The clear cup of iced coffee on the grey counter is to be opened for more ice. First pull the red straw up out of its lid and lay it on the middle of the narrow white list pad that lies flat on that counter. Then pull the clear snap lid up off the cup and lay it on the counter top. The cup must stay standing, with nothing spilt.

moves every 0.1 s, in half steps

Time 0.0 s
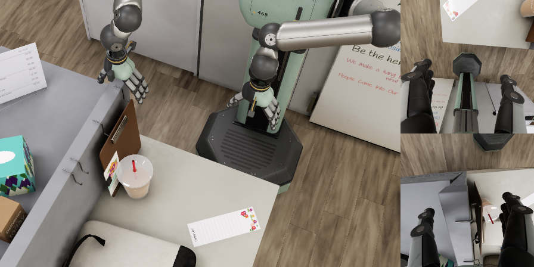C559 R452823485500600500593500464126t500425645i523574647m500574647r477574647e462736559 L555820462501600500407501538126t500576645i523426647m500426647r477426647e628731471

R503498502 L503498502
R502498504
R498496506500502500500
R492492512499504502500
R488490518497508501500
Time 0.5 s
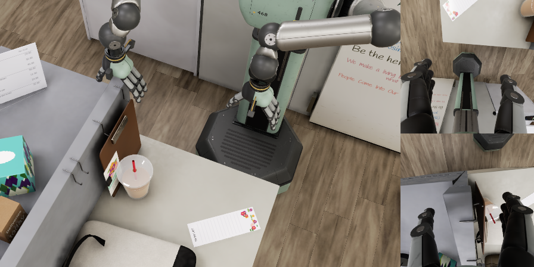C559 R451822486499600499592500462126t500425645i523574647m500574647r477574647e461736560 L555820462501600500407501538126t500576645i523426647m500426647r477426647e628731471

R483488527497510501500e495496523
R476486534497512501500e495494530
R473486542496514500500e494496539
R472488546496518500500e492500545
R472488551494520498500e490504548
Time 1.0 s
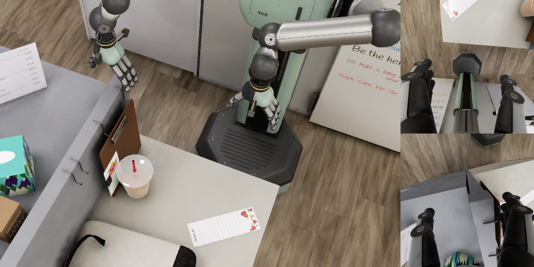C559 R443819497500600495586498449126t500425645i523574647m500574647r477574647e459736572 L555820463501600500407501538126t500576645i523426647m500426647r477426647e628731471

R474492555495520497500e489506555
R476498559494522494500e488512559
R480506561495522492500e489518562
R485512560494522491500m500496502r500497502e488524563 L501500503
R495518556493522488500m500495502e488530563
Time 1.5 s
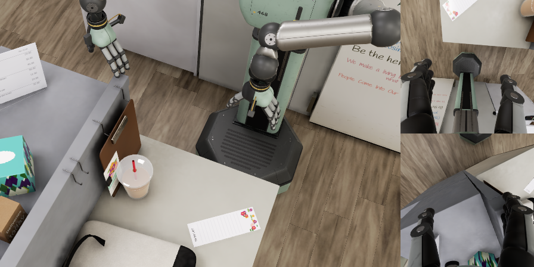C559 R437820512506599487573487433126t500425645i523574647m500576646r477578645e456740591 L554820463501600500407501538126t500576645i523426647m500426647r477426647e628731471

R505526551494520487500m500495502r500496502e488538559
R517532544495518485500m500498501r500492503e489546555
R529540536495516482500m500501500r500488504e489550547
R541546529496512481500r500483507e487556542
R549548517497508482500r500480508e487558527
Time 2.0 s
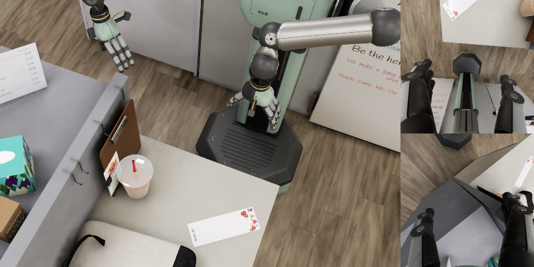C559 R444829521520595475558468425126t500424645i523574647m500574647r477576645e452756609 L555820463501600500407501538126t500576645i523426647m500426647r477426647e628731471

R561550506499506480500r500484507e487558516
R569536492496504481500r500499500e488560511
R579530484494500480500r500505498e487564501 L504498500
R587526480494496480500r500506498e485570493
R590520475493492481500e485574483
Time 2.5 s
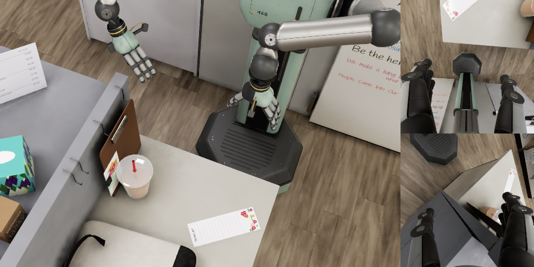C559 R464838516538588471550454427126t500424645i523574647m500574647r477573647e449773611 L555820463501600500407501538126t500576645i523426647m500426647r477426647e628731471

R591514470492490483500e486570474
R592508469494488484500e486566470
R592500469494488487500e489556462
R589494472495486490500e490548456
R587494475495484490500e491542451
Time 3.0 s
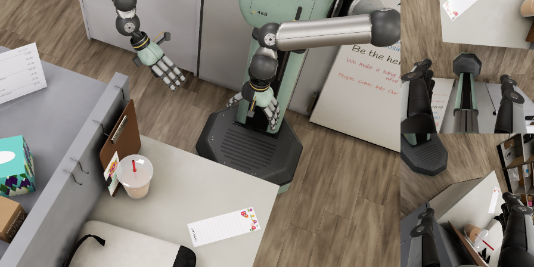C559 R489839507552580472552444436126t500425645i523574647m500574647r477574647e446789603 L554820463501600500407501538126t500576645i523426647m500426647r477426647e628731471

R580492480495484492500e494534453
R574490486497486493500e494524453
R569490490498486496500e496518455
R560490491497486498500e498518456
R552490493498488499500e499512461
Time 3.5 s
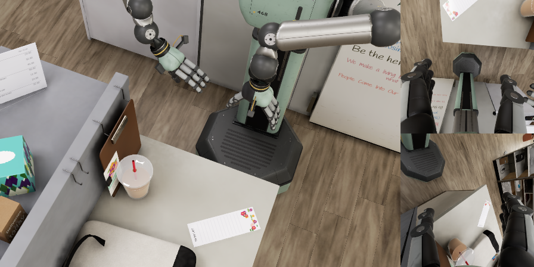C559 R507837503559577477558440445126t500425645i523574647m500574647r477574647e444795591 L554820463501600500407501538126t500576645i523426647m500426647r477426647e628731471

R544492498498490499500e499506468
R534492498498492499500e500508474
R526494500e500504478
R518494502500496500500e500500486
R511496502
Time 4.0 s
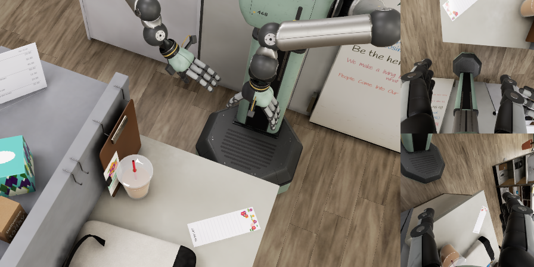C559 R514836503560577480561439449126t500425645i523574647m500574647r477574647e444796585 L554820463501600500407501538126t500576645i523426647m500426647r477426647e628731471

hold
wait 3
R506498502
hold
R505496503
hold
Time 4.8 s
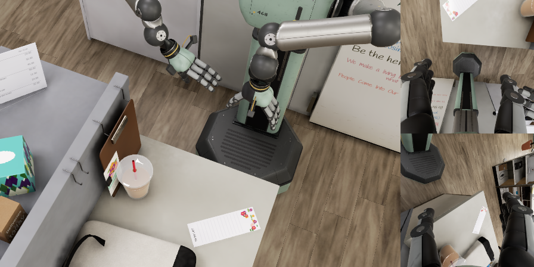C559 R514836503561577480560439449126t500425645i523574647m500574647r477574647e444796584 L554820463501600500407501538126t500576645i523426647m500426647r477426647e628731471

hold
hold
R503508499e500510496 L503506502e498510499
R503522499e500526496 L503522502e498524499
R503536502e501540498 L504536500e497538498
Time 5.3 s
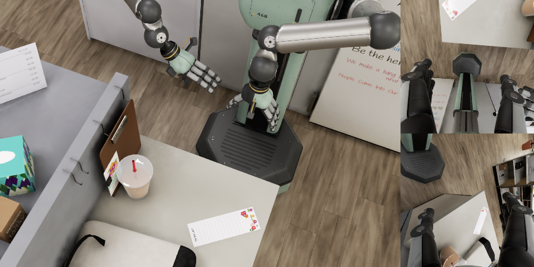C559 R514839503561577480560439449126t500425645i523574647m500574647r477574647e444799584 L555824463501600500407501538126t500576645i523426647m500426647r477426647e628733471

R503544502e500542500 L503544499e497544498
R502542501e501544498 L502544501e496544500
R502532501e500542496 L503534502e496540502
R503518502e500528496 L503516502e499524502
hold
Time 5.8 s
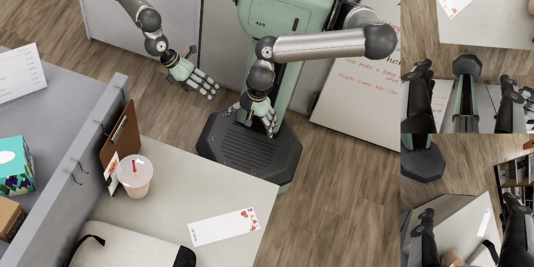C559 R514848503561577480560439449126t500425645i523574647m500574647r477574647e444809584 L554832462501600500407501538126t500576645i523426647m500426647r477426647e628744471

hold
hold
hold
R502498501 L502502501499500502500
R496494500502506504500e498488496 L493504500496502507500t500496500i500504500m500504500r500504500
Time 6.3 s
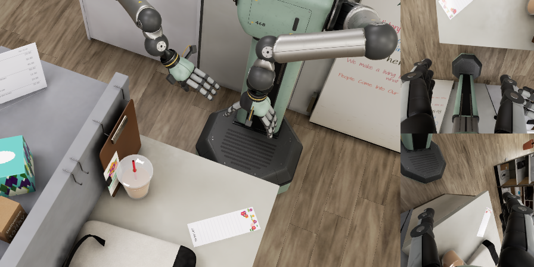C559 R514848503560577480560439448126t500425645i523574647m500574647r477574647e444809584 L554833462500600500407500538126t500576645i523426647m500426647r477426647e628744471

R488490500506514509500 L481506500490506512500t500493500i500507500m500507500r500507500
R482488498510520514500e498476489 L471512498483508520500t500490500i500510500m500510500r500510500
R476484496511524516500e497476482 L462516497478510526500t500489500i500510500m500510500r500510500
R472482496512526518500e498476477 L458518495479510529500t500491500i500511500m500511500r500511500
R472484496514526519500e500472471 L458518495479510529500t500492500i500511500m500511500r500511500
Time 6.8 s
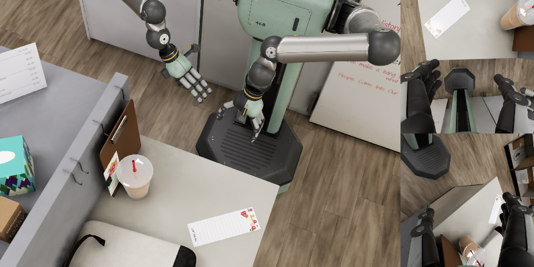C559 R507845502545587477554453430126t500425645i523574647m500574647r477574647e443802582 L543837461478596484412488547103t500562646i523442647m500442647r477442647e631747469

R472484496514526519500e497460472 L458518495477512528500t500494500i500511500m500511500r500511500
R472484496512526518500e503446481 L458516495477510528500t500494500i500511500m500511500r500511500
R472482496512526518500e504432483 L457520496477510528500t500493500i500511500m500511500r500511500
R472482496514528519500e509420479 L457520496476510530500t500492499i500511500m500511500r500511500
R470482495514528519500e512422477 L457522493476510530500t500491499i500511500m500511500r500511500
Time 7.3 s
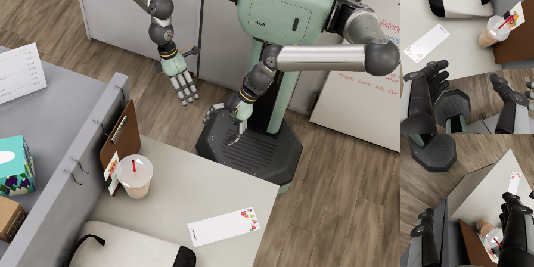C559 R497841500524595480540472413126t500425645i523574647m500574647r477574647e444786577 L530842459452582468423477559077t500553645i523458647m500458647r477458647e631753465

R470482495514528519500e518420476 L453520491474510529500t500491500i500512500m500512500r500512500
R470484495514528519500e521428471 L452524493473510528500t500490500i500510500m500510500r500510500
R470482495514528519500e524428470 L451524495473508528500t500490500i500505500m500505500r500505500
R470482495514526519500e528426471 L451524492474508526500t500490500i500503500m500503500r500503500
R470482495514526519500e532430468 L451524492474508526500t500490500
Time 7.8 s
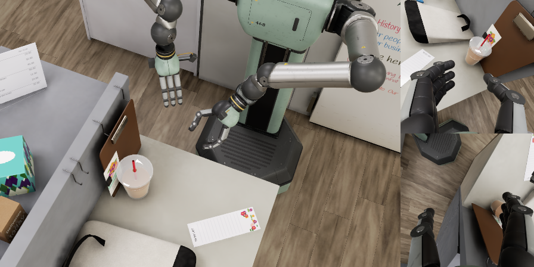C559 R488837499504599490519490402126t500425645i523574647m500574647r477574647e450766571 L515848457431558457435474571054t500540645i523468647m500468647r477468647e625764460

R473484494512526518500e535436468 L448526492473506528500t500498499i500503499m500503499r500503499
R477486495511524516500e534444470 L448526492471506527500t500490498i500507499m500507499r500507499
R481488497509518513500e529458473 L444526490471506527500t500498500i500501500m500501500r500501500
R487490499508514510500e524470477 L443524489471506527500t500498500
R493494500e515484484 L440524485471504527500t500499500i500497500m500497500r500497500
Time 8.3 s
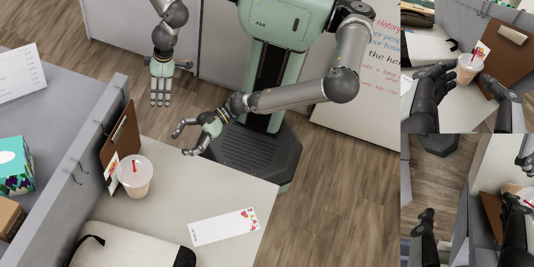C559 R482834498492600500501500400126t500425645i523574647m500574647r477574647e458752564 L498855453418527450444479580045t500534645i523471647m500471647r477471647e611777459

L436522480471504527500t500498500i500498500m500498500r500498500
L434514477473506523500e411560535
R503498502 L436510473478504519500e450584515
L451508473484502514500e473578509
L465506477489500510500e478558508
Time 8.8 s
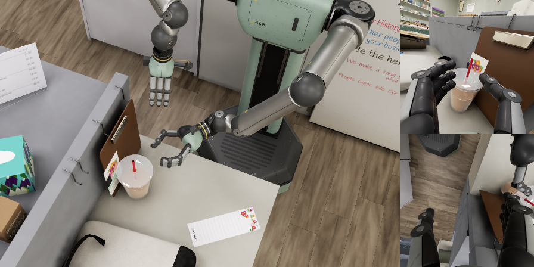C559 R481834497492600500501500400126t500425645i523574647m500574647r477574647e458752564 L482859446414502449449485585045t500532645i523470646m500470646r477470646e592793466

L482500488492500505500e488532507
L496498500
L502496501499500502500
hold
hold
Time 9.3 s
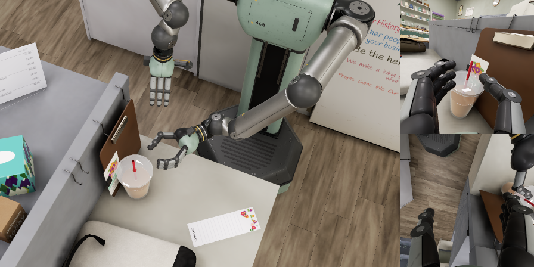C559 R481834498492600500501500400126t500425645i523574647m500574647r477574647e458752564 L480859446414500449449486585045t500532645i523470646m500470646r477470646e591797467

hold
hold
hold
L506496502
hold
hold
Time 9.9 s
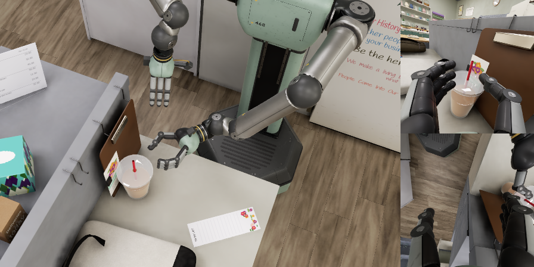C559 R481834498492600500501500400126t500425645i523574647m500574647r477574647e458752564 L480859445414500449449486585045t500532645i523470646m500470646r477470646e591796467

L502498501
hold
L493502500497500498500t500497500i500503500m500503500r500503500e501518498
L473510494490500493500t500496500i500505500m500505500r500505500e496538502
L454518487487500491500t500496500e484548514
L441518481487500491500t500496500i500505500m500505500r500505500e473550523
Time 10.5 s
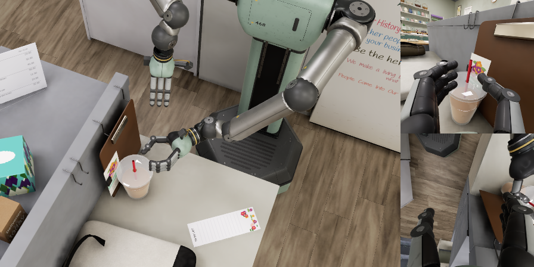C559 R481834498492600500501500400126t500425645i523574647m500574647r477574647e458752564 L472862443414500449449495586037t500529645i523474646m500474646r477474646e589802468

L440512478488500492500t500496500i500505500m500505500r500505500e475554524
L455506478t500496500i500505500m500505500r500505500e485550519
L475500484498500499500t500496500i500505500m500505500r500505500
L493496493t500496500i500505500m500505500r500505500
Lt500496500i500505500m500505500r500505500
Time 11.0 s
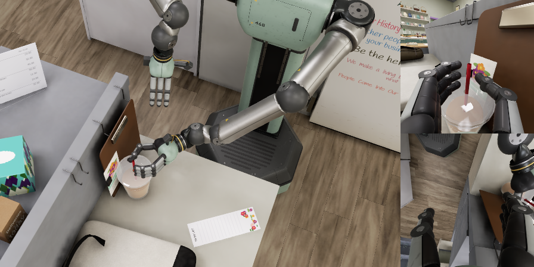C559 R481834498492600500501500400126t500425645i523574647m500574647r477574647e458752564 L463863439414500449449500586025t500523645i523481646m500481646r477481646e585812473

Lt500496500i500505500m500505500r500505500
Lt500496500i500505500m500505500r500505500
Lt500496500i500505500m500505500r500505500
Lt500496500i500505500m500505500r500505500
Lt500496500i500505500m500505500r500505500
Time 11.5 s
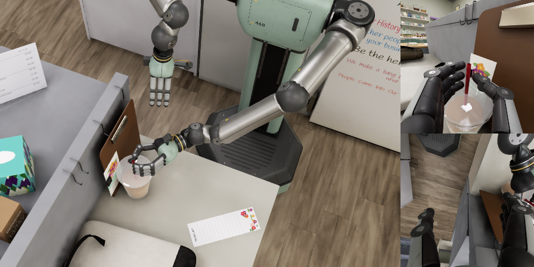C559 R481834498492600500501500400126t500425645i523574647m500574647r477574647e458752564 L463863439414500449449500586013t500519645i523487647m500487647r477487647e585811473

Lt500496500i500505500m500505500r500505500
Lt500496500i500505500m500505500r500505500
Lt500496500i500505500m500505500r500505500
Lt500499500i500501500m500501500r500501500
Lt500497499i500501499m500501499r500501499
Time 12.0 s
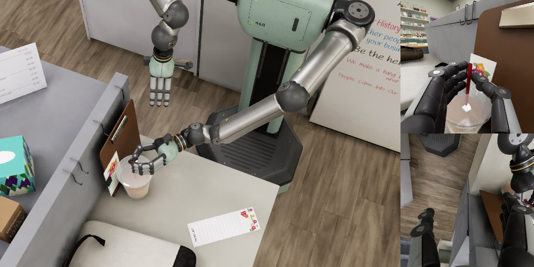C559 R481834498492600500501500400126t500425645i523574647m500574647r477574647e458752564 L463863439414500449449500586006t500516645i523492647m500492647r477492647e585811473

Lt500496498
L503490502t500494498i500503499m500503499r500503499
L503476502
L503460502t500495499
L504442500
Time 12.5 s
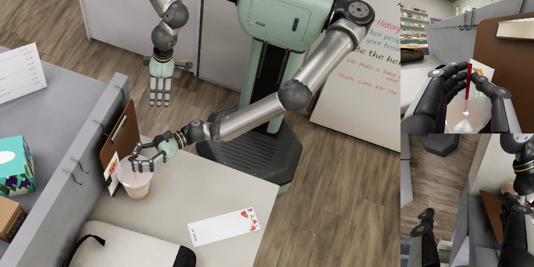C559 R481834498492600500501500400126t500425645i523574647m500574647r477574647e458752564 L463857439414500449449500586005t500515645i523493647m500493647r477493647e586808471

L503430499
L502424501
L503420502
L503416502e513442494
L503414502
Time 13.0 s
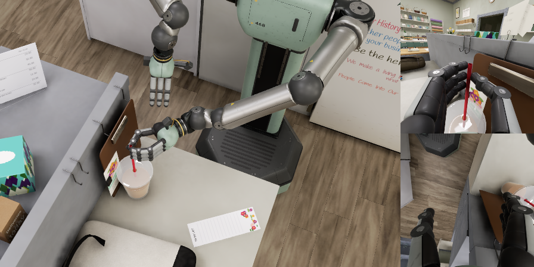C559 R481834498492600500501500400126t500425645i523574647m500574647r477574647e458752564 L463836439414500449449500586004t500515645i523493647m500493647r477493647e591793467

L502416504
L503426499
L503448499
L503466502
L503484502
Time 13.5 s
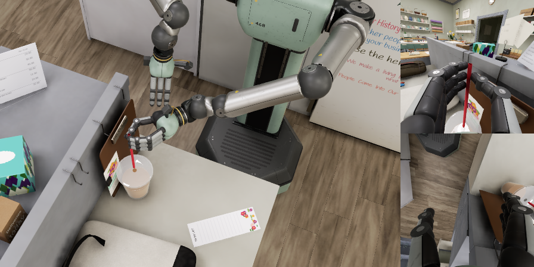C559 R481834498492600500501500400126t500425645i523574647m500574647r477574647e458752564 L463822439414500449449500586004t500515645i523493647m500493647r477493647e595783466

hold
hold
hold
L517500499512498500500
L533500493527496503500
L547500485538492503500
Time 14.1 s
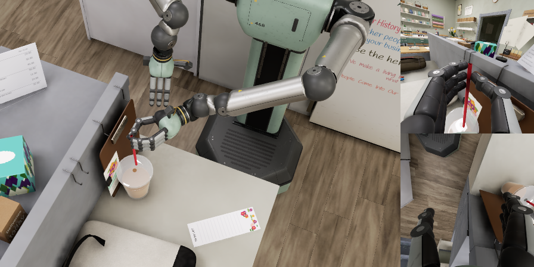C559 R481834498492600500501500400126t500425645i523574647m500574647r477574647e458752564 L466822438415505448448491585004t500515645i523493647m500493647r477493647e599783464

L559500483548490503500
L566500483553490503500
L566502483553490503500
L564506482553488503500
L565508480554484504500
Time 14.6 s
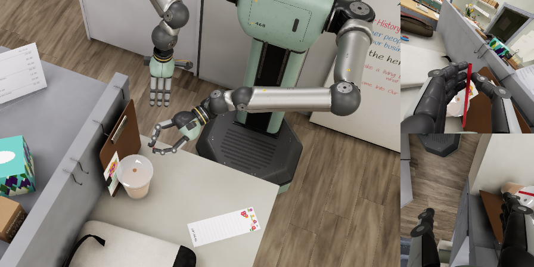C559 R482834498492600500501500400126t500425645i523574647m500574647r477574647e458752564 L482824433420528447441453565004t500515645i523493647m500493647r477493647e617789456

L567514481553482503500
L566520483551482502500
L567526481551478502500
L568530480550476499500
L570536481549474498500
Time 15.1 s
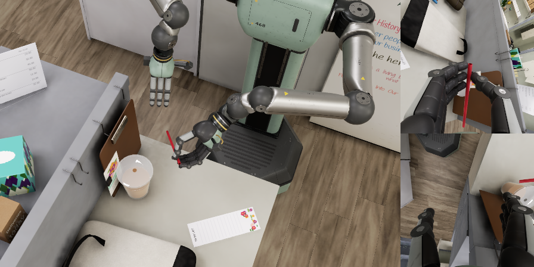C559 R481834498492600500501500400126t500425645i523574647m500574647r477574647e458752564 L500831427429552453433429523004t500515645i523493647m500493647r477493647e628795453

L570538481548472500500
L568542480546468499500
L568544480544466498500
L567548481544466495500
L564546482541464495500
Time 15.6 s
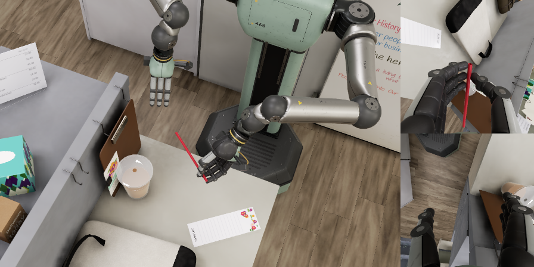C559 R481834498492600500501500400126t500425645i523574647m500574647r477574647e458752564 L519844421444573461433432470004t500515645i523493647m500493647r477493647e633800452

L561546482539462494500e503504499
L561550482538460493500
L559552483536458492500e493494500
Re502504494 L557554485536458492500e491480499
L553548484531458492500e487468499
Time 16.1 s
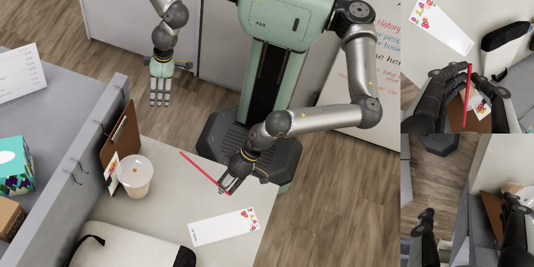C559 R481834498492600500501500400126t500425645i523574647m500574647r477574647e458752564 L535858416462588472450455426004t500515645i523493647m500493647r477493647e634799452

Re503500492 L554554483531456489500e480478501
L550558485529454488500e470490502
Re503498495 L547562485529452488500e462496504
L541564488526454486500e452494505
L540568490524454485500e441498510
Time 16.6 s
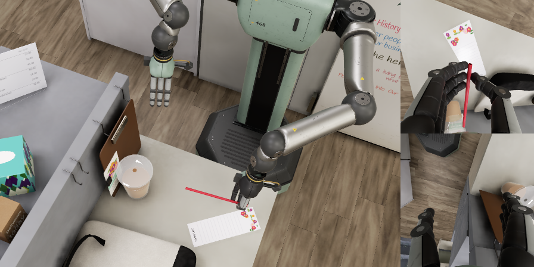C559 R482834498492600500501500400126t500425645i523574647m500574647r477574647e458752564 L549876412483598486485484402004t500515645i523493647m500493647r477493647e627795453

L533570490520452484500e428500516
L530576491519452481500e407516523
L527572491515458484500e408540529
L522570495511466486500e408556536
L514560500507482493500e430546531
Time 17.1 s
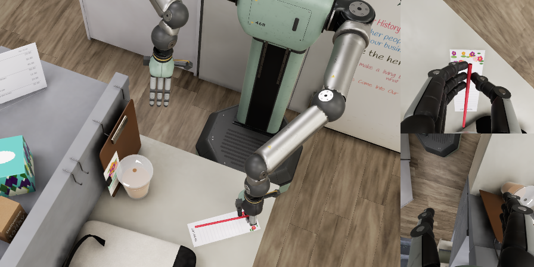C559 R481834498492600500501500400126t500425645i523574647m500574647r477574647e458751564 L556897409501600500525500403004t500515645i523493647m500493647r477493647e606802459

L506546502501494498500
L506532502
L504526505
L502512504
hold
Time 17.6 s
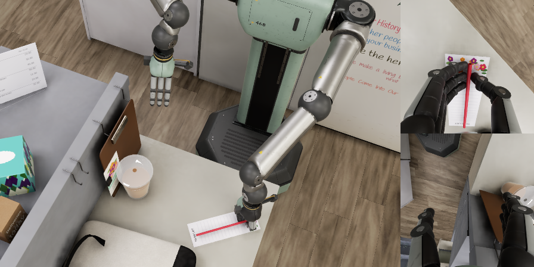C559 R482834498491600500501500400126t500425645i523574647m500574647r477574647e458751564 L557905408502600501527500404004t500515645i523493647m500493647r477493647e600808462

hold
hold
L504502505t500496498i500502499m500502499r500501500
L504498505t500499500i500501500m500501500
L505496503t500501500i500499500m500499500r500499500
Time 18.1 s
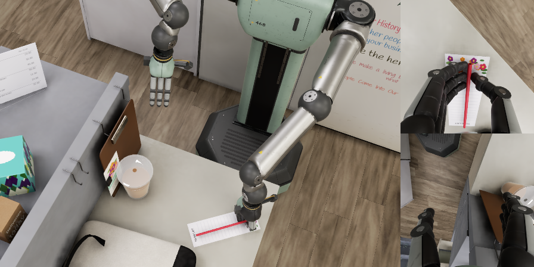C559 R481834498492600500501500400126t500425645i523574647m500574647r477574647e458752564 L556905408502600501527500404005t500515645i523492647m500493647r477493647e600807462

L507492504
L506472506t500501500i500499500m500499500r500499500
L503450507499504502500t500501500i500499500m500498500r500499500
L493436515494518506500t500503500i500497500m500497500r500497500
L480434523489534514500t500506500i500492500m500492500r500491500
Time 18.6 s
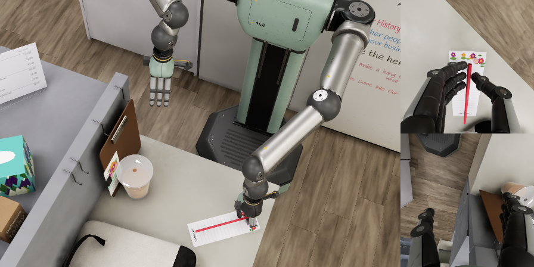C559 R481834498492600500501500400126t500425645i523574647m500574647r477574647e458752564 L555896409500600499521499402009t500517645i523491647m500490647r477491647e608800458

L473442528484544518500t500509500i500488500m500488500r500488500
L469452530483548520500t500511500i500486500m500487500r500486500
L463462531481548519500t500512500i500487500m500487500r500487500
L463468531479548518500t500512500i500488500m500487500r500487500
L461474532478548516500t500512500i500488500m500488500r500488500e539500494
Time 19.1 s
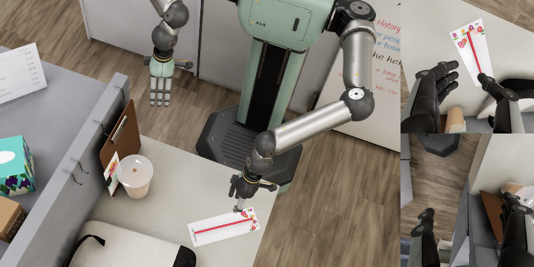C559 R481834498492600500501500400126t500425645i523574647m500574647r477574647e458752564 L546883417479597485479481404040t500531646i523473647m500473647r477473647e627790453

L459478533476546515500t500513499i500488499m500488499r500488499e534508496
L458482535472546513500t500513499i500488499m500488499r500488499
L457482537470546514500t500513500i500488500m500488500r500488500
L457486537468544513500t500513500i500488500m500488500r500488500
L456490536466544512500t500513500i500488500m500488500r500488500
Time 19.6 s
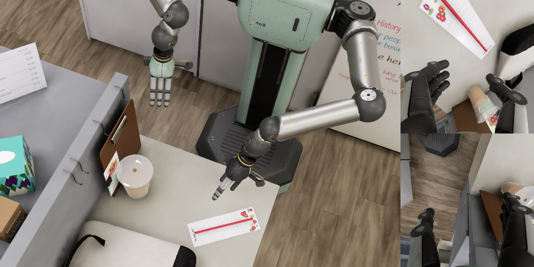C559 R482834498492600500501500400126t500425645i523574647m500574647r477574647e458752564 L533878426459587474446453430075t500548645i523456647m500456647r477456647e634791452

L456492536465542511500t500513500i500488500m500488500r500488500
R503500499 L456494536464540508500t500513500i500488500m500488500r500488500
R506506480e512490477 L455496537462538507500t500513500i500488500m500488500r500488500
R508514458e527478458 L453498536460536507500t500510500
R511524435e538480437 L456502536458534506500t500505500r500495500
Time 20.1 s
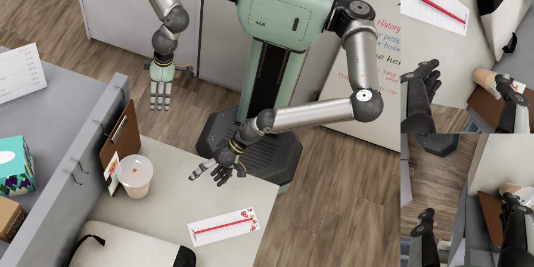C559 R482836493492600500501500400126t500425645i523574647m500574647r477574647e461749559 L519877436440572465431432476110t500566645i523438647m500438647r477438647e631792453

R513532418e539496421 L457504534455534507500t500501500
R505536411e536510414 L457506534455532507500t500498500
R496536410 L456508536455530504500
R482538410 L453512539451528502500
R470538414e519522455 L455516537448526502500e450538511
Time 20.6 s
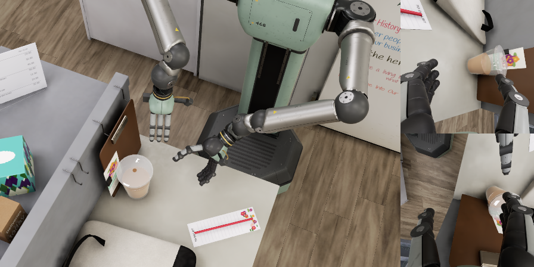C559 R481846468492600501501501400126t500425645i523574647m500574647r477574647e471752537 L506879445426552458435430528111t500566646i523437647m500437647r477436647e621795454

R461538420e536536430 L454518535448524502500e462564511
R459534424 L456522531448522502500e461578516
R460532429498500503500 L454526523448520502500e452574523
R461528435e531558441 L452524512448518502500e434554532
R464528446497500501500 L445522500450516501500e425542539
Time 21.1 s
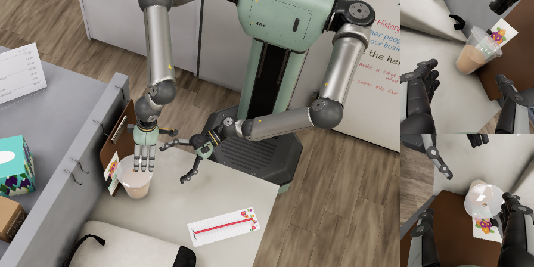C559 R470856447491600500501501400126t500425645i523574647m500574647r477574647e480764520 L492886452416529454446453570111t500566646i523437647m500437647r477436647e607812460

R465526454 L444520488453512503500
R472520463 L455516485463510502500e452548538
R481516474 L468510487474506500500e478546526
R493506486 L487504491487502501500
hold
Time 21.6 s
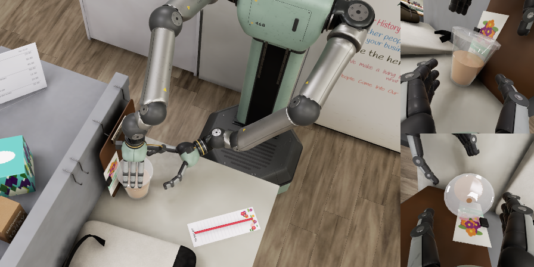C559 R462862437492600500501500400126t500425645i523574647m500574647r477574647e488774510 L481889448412514455452476585111t500566646i523437647m500437647r477436647e596822468

hold
hold
L503498499
hold
hold
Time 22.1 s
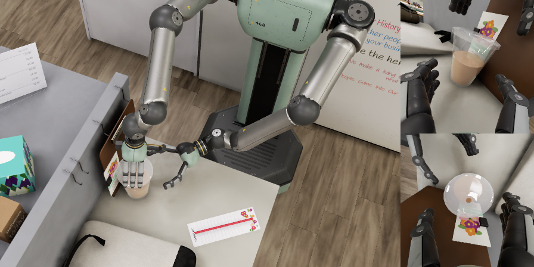C559 R462862438491600500501500400126t500425645i523574647m500574647r477574647e488774511 L481889448412514454452476585111t500566646i523437647m500437647r477436647e596822468

L503498499
hold
hold
hold
R504514500 L492500495493500496500t500497500i500502500m500503500r500503500
R505532496 L479504489484502492500t500496500i500504500m500504500r500505500
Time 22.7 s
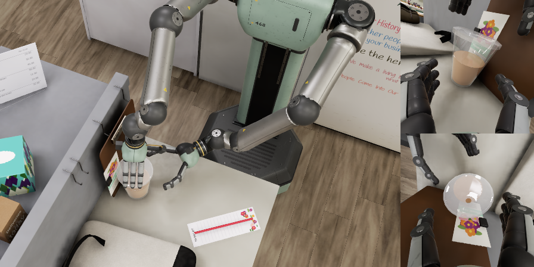C559 R462863437491600500501500400126t500425645i523574647m500574647r477574647e488774510 L480890447412514454452478585110t500565646i523437647m500437647r477437647e595822469

R503536495e512548482 L464508482477504488500m500504500
R501532498e510548485 L453510477475504487500t500497499i500504500m500504500r500505500e472534532
R502528504 L450510475480502490500i500504500m500504500r500505500e474544540
R503520507 L454508475488502492500t500498500i500504500m500504500r500505500e472544544
R504508505 L461504480t500497500i500504500m500505500r500505500e475546546
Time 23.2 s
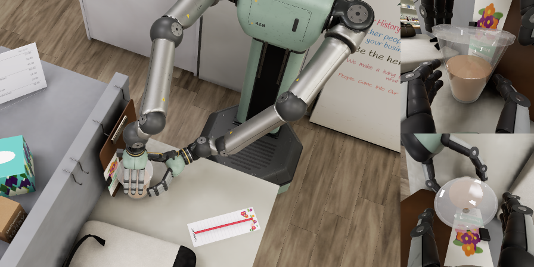C559 R462871436492600500501500400126t500425645i523574647m500574647r477574647e488782508 L468893441412514454454498589100t500561645i523443647m500443647r477443647e588830478

L470504483498500499500t500497500i500504500m500505500r500505500
L487500491t500496500i500499500m500505500r500505500
R502498504 Lt500498500i500498500m500505500r500505500
Lt500501500m500505500r500505500
Lt500502500m500499500r500505500
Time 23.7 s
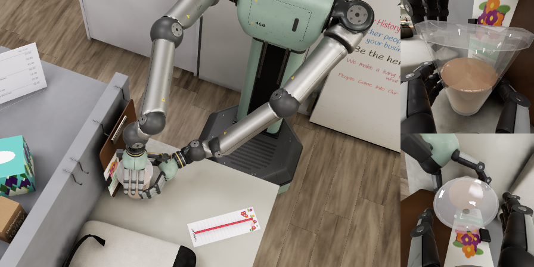C559 R462872436491600500501500400126t500425645i523574647m500574647r477574647e488783508 L462894438412514455454500589092t500559645i523444647m500449647r477451647e585835483

Lm500499500r500505500
Lt500494500i500501500m500502500r500501500
Lt500485500i500505500m500507500r500504500
R504498505 Lt500477500i500509501m500511500r500509500
Lt500476500i500510501m500512500r500512500
Lt500477500i500509501m500514500r500514500
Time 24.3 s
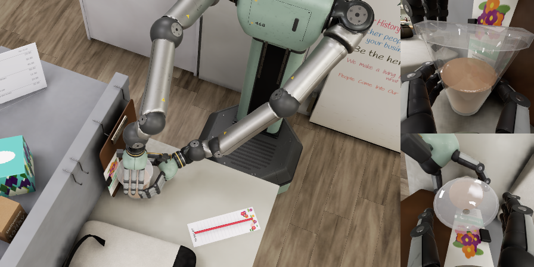C559 R462872436491600500501500400126t500425645i523574647m500574647r477574647e488783508 L462894438412514455454500589087t500555645i523448647m500450647r477452646e585835483

R504498505 L506496502t500477499i500509500r500514499
R506498506 L506494502i500508500
Li500507500
hold
hold
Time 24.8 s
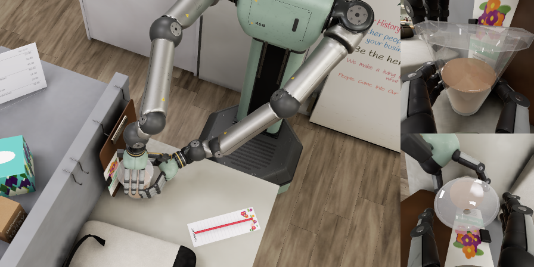C559 R462872436491600500501500400126t500425645i523574647m500574647r477574647e488782508 L462894438412514454454500589085t500554645i523449647m500452647r477454646e585834483

Rt500502500i500499500m500498500r500498500
R504500505t500505500i500495500m500495500r500495500
R504498505
Rt500504500i500496500m500496500r500496500
Rt500503500i500496500m500496500r500496500
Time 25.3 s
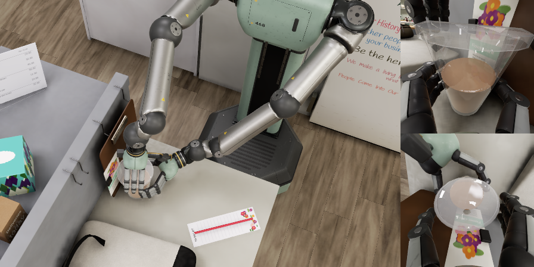C559 R462872436491600500501500400122t500430645i523568647m500569647r477569647e488782508 L462894438412514454454500589085t500554645i523449647m500452647r477454646e585834483

Rt500503500i500496500r500496500
Rt500503500i500496500m500497500r500496500
Rt500503499i500496499m500497499r500496499
Rt500503500i500496500m500497500r500496500
Rt500499500i500496500m500496500r500501500
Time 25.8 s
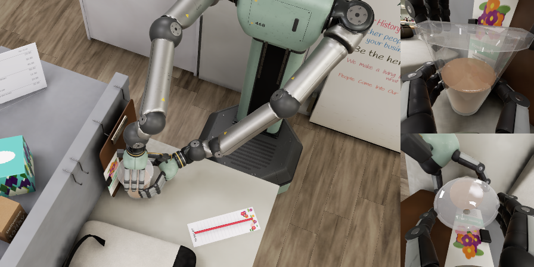C559 R462872436491600500501500400113t500433645i523562647m500564647r477563646e488782508 L462894438412514454454500589085t500554645i523449647m500452647r477454646e585834483

Rt500498500i500501500m500496500
R504496505t500500501i500499500m500501500r500499500
R504494505t500508502i500497501m500498501r500495501
Rt500516502i500493501m500494501r500491501
R502492504t500520503i500490502m500490502r500489502
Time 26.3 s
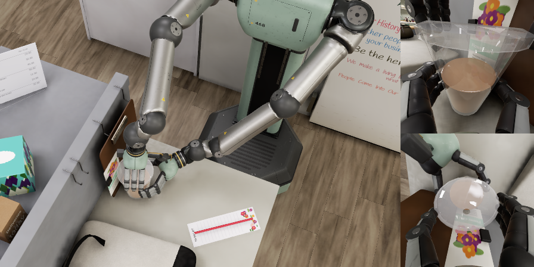C559 R462872436491600500501500400111t500434646i523562647m500563647r477563647e488782508 L462894438412514454454500589085t500554645i523449647m500452647r477454646e585834483

R504488505t500518502i500489501
R504486505r500489502
R504484505
R504482505 L505498503t500475498i500510499m500514499r500514499
R504484505
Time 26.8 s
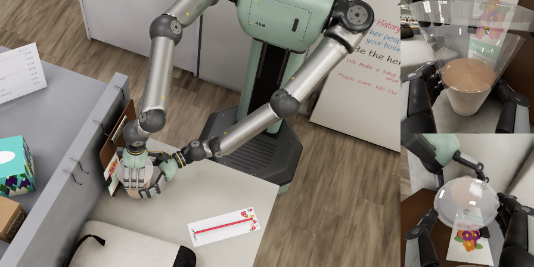C559 R462869436491600500501500400109t500435645i523561647m500562647r477562647e488780509 L462894438412514454454500589085t500554645i523449647m500452647r477454646e585834483

R504478505
R504474505
R504472505
R504472505
R504482505
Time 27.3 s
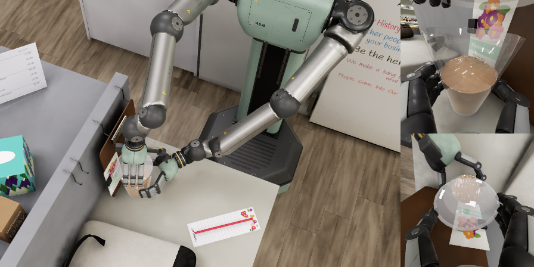C559 R462863436491600500501500400109t500435645i523561647m500562647r477562647e489777509 L462894438412514454454500589084t500554645i523450646m500452646r477454646e585834483

hold
hold
hold
hold
R505494503 Lt500478499i500508501m500512500r500512500
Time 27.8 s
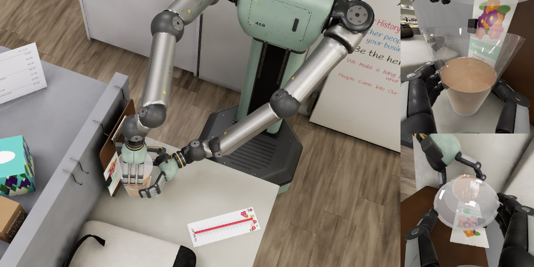C559 R462862436491600500501500400109t500435645i523561647m500562647r477562647e489777509 L462894438412514454454500589084t500554645i523450646m500452646r477454646e585834483

R505490503 L507494504t500491501i500500501m500502501r500501501
R504488505 Lt500505501i500491501m500490501r500489501
R506488506 L508494503t500509500i500489500m500488500r500486500
R506488506 L509494504t500512499i500489499m500487499r500484499
R504488505 L515496507t500509499i500495499m500492499r500491499
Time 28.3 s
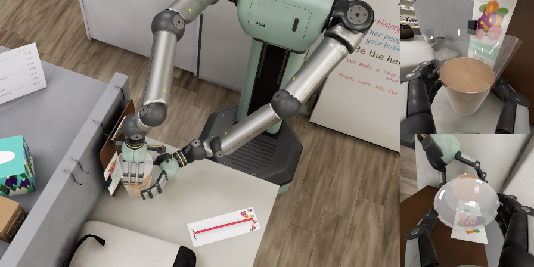C559 R462860436491600500501500400109t500435645i523561647m500562647r477562647e489776509 L463893439412514454454500589102t500560645i523439647m500440647r477441647e586833481

R502488504 L528494516t500505500m500497500r500497500
R502490504 L544492524503500502500t500501500
R504490505 L560486532515498510500
R504488505 L568482534526496515500
R504488505 L568478532530494517500
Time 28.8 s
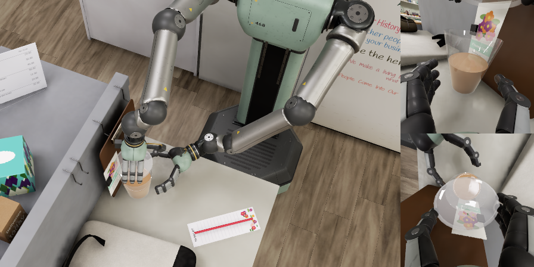C559 R462857436491600500501500400109t500435645i523561647m500562647r477562647e490775509 L476891445412514454453488587109t500564645i523437647m500437647r477437647e596827470

R504490505 L565478525531494515500
R503490507 L576476504532494509500
R507490507 L588474481531494503500
R526492507500498500500 L595470464527494498500
R548494510501496498500 L595470456523494494500
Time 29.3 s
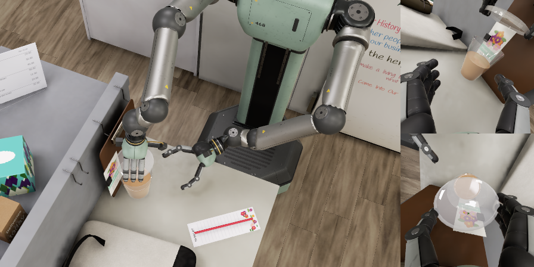C559 R464855437492600500502500400109t500435645i523561647m500562647r477562647e490773510 L498884444414523453448461576109t500564645i523437647m500437647r477438647e617818458

R572494511499494497500 L594470451523494491500
R588496514500494496500 L592470450521494490500
R597494515500492496500 L592470450522494488500e592438486
R600494515500492496500e513482499 L591470451522494488500e584436495
R600500515500492496500e518484495 L592470450522494488500e592452502
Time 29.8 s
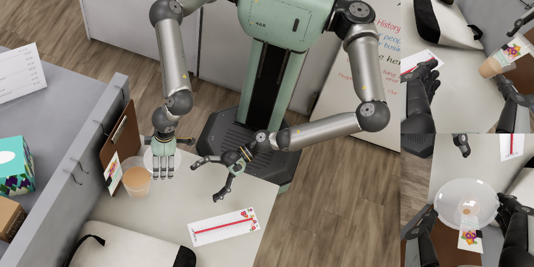C559 R485854439494600499508500400109t500435645i523561647m500562647r477562647e488767513 L521878431420539455440453565109t500564645i523437647m500437647r477438647e644802452

R595512511500492496500e521494490 L589474450521494490500e592470509
R579544510500492496500e517512485 L587474449521494490500
R558570509500494496500 L578474457520496491500
R535590508500494496500 L560478465515496491500
R518594505 L537486479510498492500
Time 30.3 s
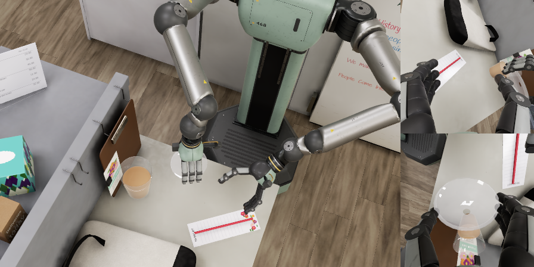C559 R507867441498600500515500401109t500435645i523561647m500562647r477562647e490772510 L545871417427555460432447551109t500564645i523437647m500437647r477438647e664793456

R511596505499496497500 L519490489
R509590504499496497500
R508582505499496497500 L501498503500500500500
R507574504
R503564502
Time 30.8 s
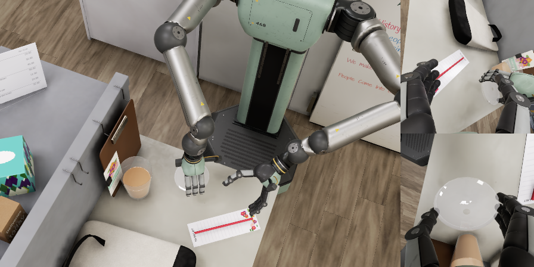C559 R510892441500600501518501402109t500435645i523561647m500562647r477562647e491787506 L548870415428557461431447550109t500564645i523437647m500437647r477438647e666791456

R502554504
R500542504
R498532503
R501526503
R501520503
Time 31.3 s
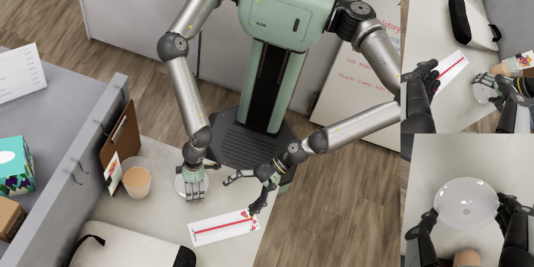C559 R510904441500600500518500402109t500435645i523561647m500562647r477562647e492796505 L548870415428557461431447550109t500564645i523437647m500437647r477438647e666791456

R500510504
R497506505500498500500
hold
hold
R500504504
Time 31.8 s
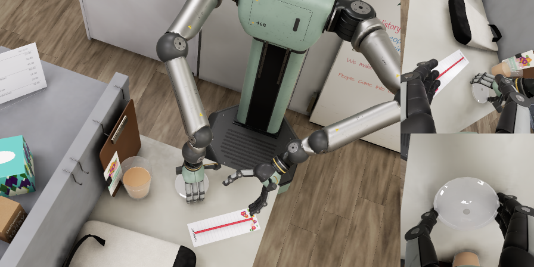C559 R510905441500600499519499402109t500435645i523561646m500562647r477562647e492796505 L548870416428557461431447550109t500564645i523437647m500437647r477438647e666791456

hold
L496500502
L493500503
L493500503
hold
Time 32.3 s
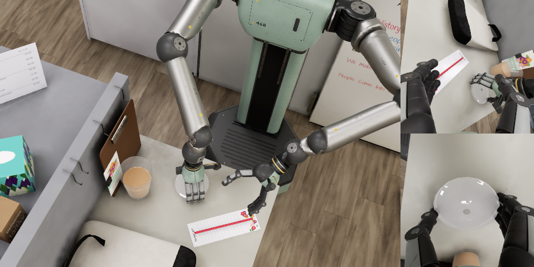C559 R510905441500600499518499402109t500435645i523561646m500562647r477562647e491796505 L547870416428557461431447550109t500564645i523437647m500437647r477438647e665791456

hold
Rt500515502i500491502m500493501r500491501 L505484503
R500502504t500506502i500496501m500497501r500496501 L510472507
Rt500499500i500501500m500501500r500501500 L512466508
R500500504 L512466508
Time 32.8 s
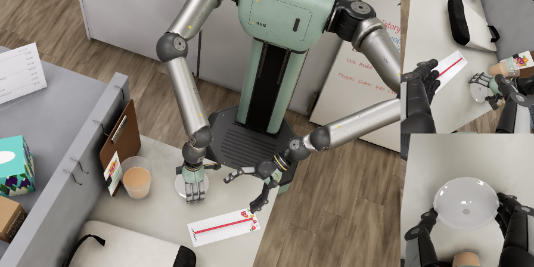C559 R510905441500600499519499402111t500433645i523561647m500562647r477563647e491796505 L549866416428557461431447550109t500564645i523437647m500437647r477438647e668789457

Ri500501500m500501500r500501500 L512464508
R499498502t500500501i500501500m500502500r500501500 L511464509
R501494503t500498500i500502500m500503500r500503500 L511466509
R501488503t500495500i500507500m500507500r500506500 L509466508
R500470504t500492499i500510500m500508500r500509500e506478499 L510466507
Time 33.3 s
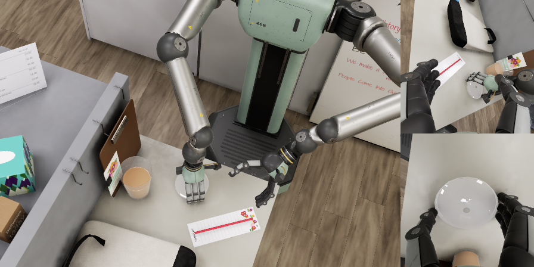C559 R510904441500600500519500402118t500430645i523565646m500566647r477567647e492796505 L552857418428557461431447550109t500564645i523437647m500437647r477438647e674785460

R498450506i500509500m500507500 L509470508
R502426508t500496500m500504500 L506482506
R505410515r500501500 L502494504
R504404519
R506410520t500501500
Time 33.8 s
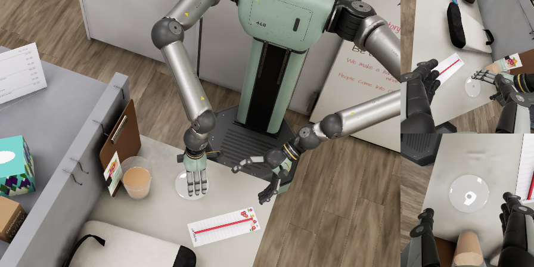C559 R511884443500600499519499402126t500424645i523574646m500574647r477574647e487782508 L553853418428557461431447550109t500564645i523437647m500437647r477438647e676783461

R505432518e497458512
R503456514e503472507
R502476508e503488502
Re507498497
Le492494497
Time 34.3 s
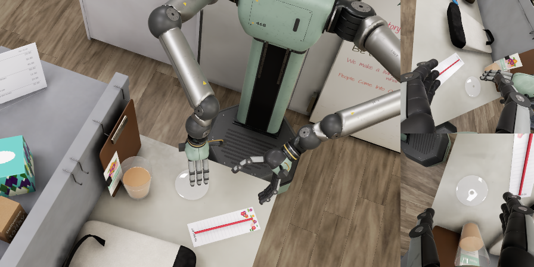C559 R512873446500600500519500402126t500425645i523574646m500574647r477574647e486774511 L553853418428557461431448550109t500564645i523437647m500437647r477438647e676783461

hold
R498500503500502500500
hold
hold
hold
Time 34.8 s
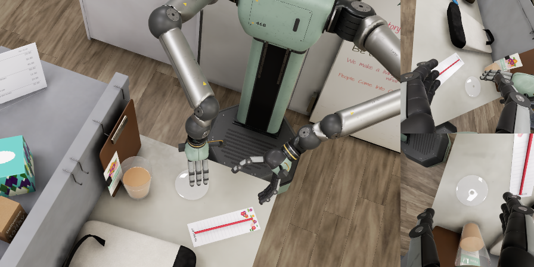C559 R512873446500600500518500402126t500425645i523574646m500574647r477574647e486775511 L553853418428557461431448550109t500564645i523437647m500437647r477438647e675782461

hold
R498498503
R496498502
hold
hold
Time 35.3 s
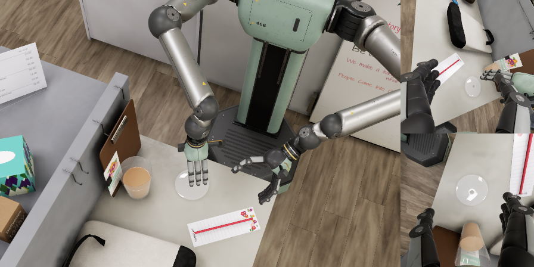C559 R512873446500600500518500402126t500425645i523574646m500574647r477574647e486775511 L553853418428557461431448550109t500564645i523437647m500437647r477438647e675782461

hold
hold
hold
hold
hold
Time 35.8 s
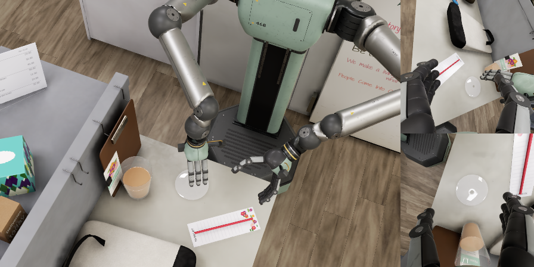C559 R512873446500600500518500402126t500425645i523574646m500574647r477574647e486775511 L553853418428557461431448550109t500564645i523437647m500437647r477438647e675782461

hold
hold
hold
hold
hold
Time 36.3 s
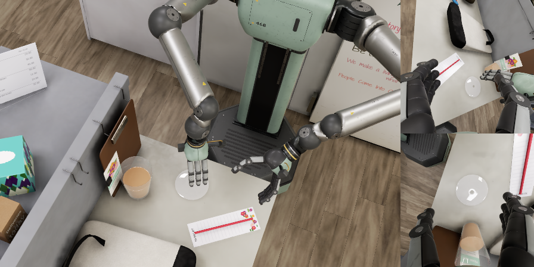C559 R512873446500600500518500402126t500425645i523574646m500574647r477574647e486775511 L553853418428557461431448550109t500564645i523437647m500437647r477438647e675782461

hold
hold
hold
hold
hold
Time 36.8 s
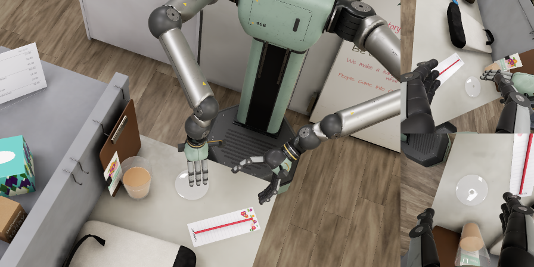C559 R512873446500600500518500402126t500425645i523574646m500574647r477574647e486775511 L553853418428557461431448550109t500564645i523437647m500437647r477438647e675782461

done
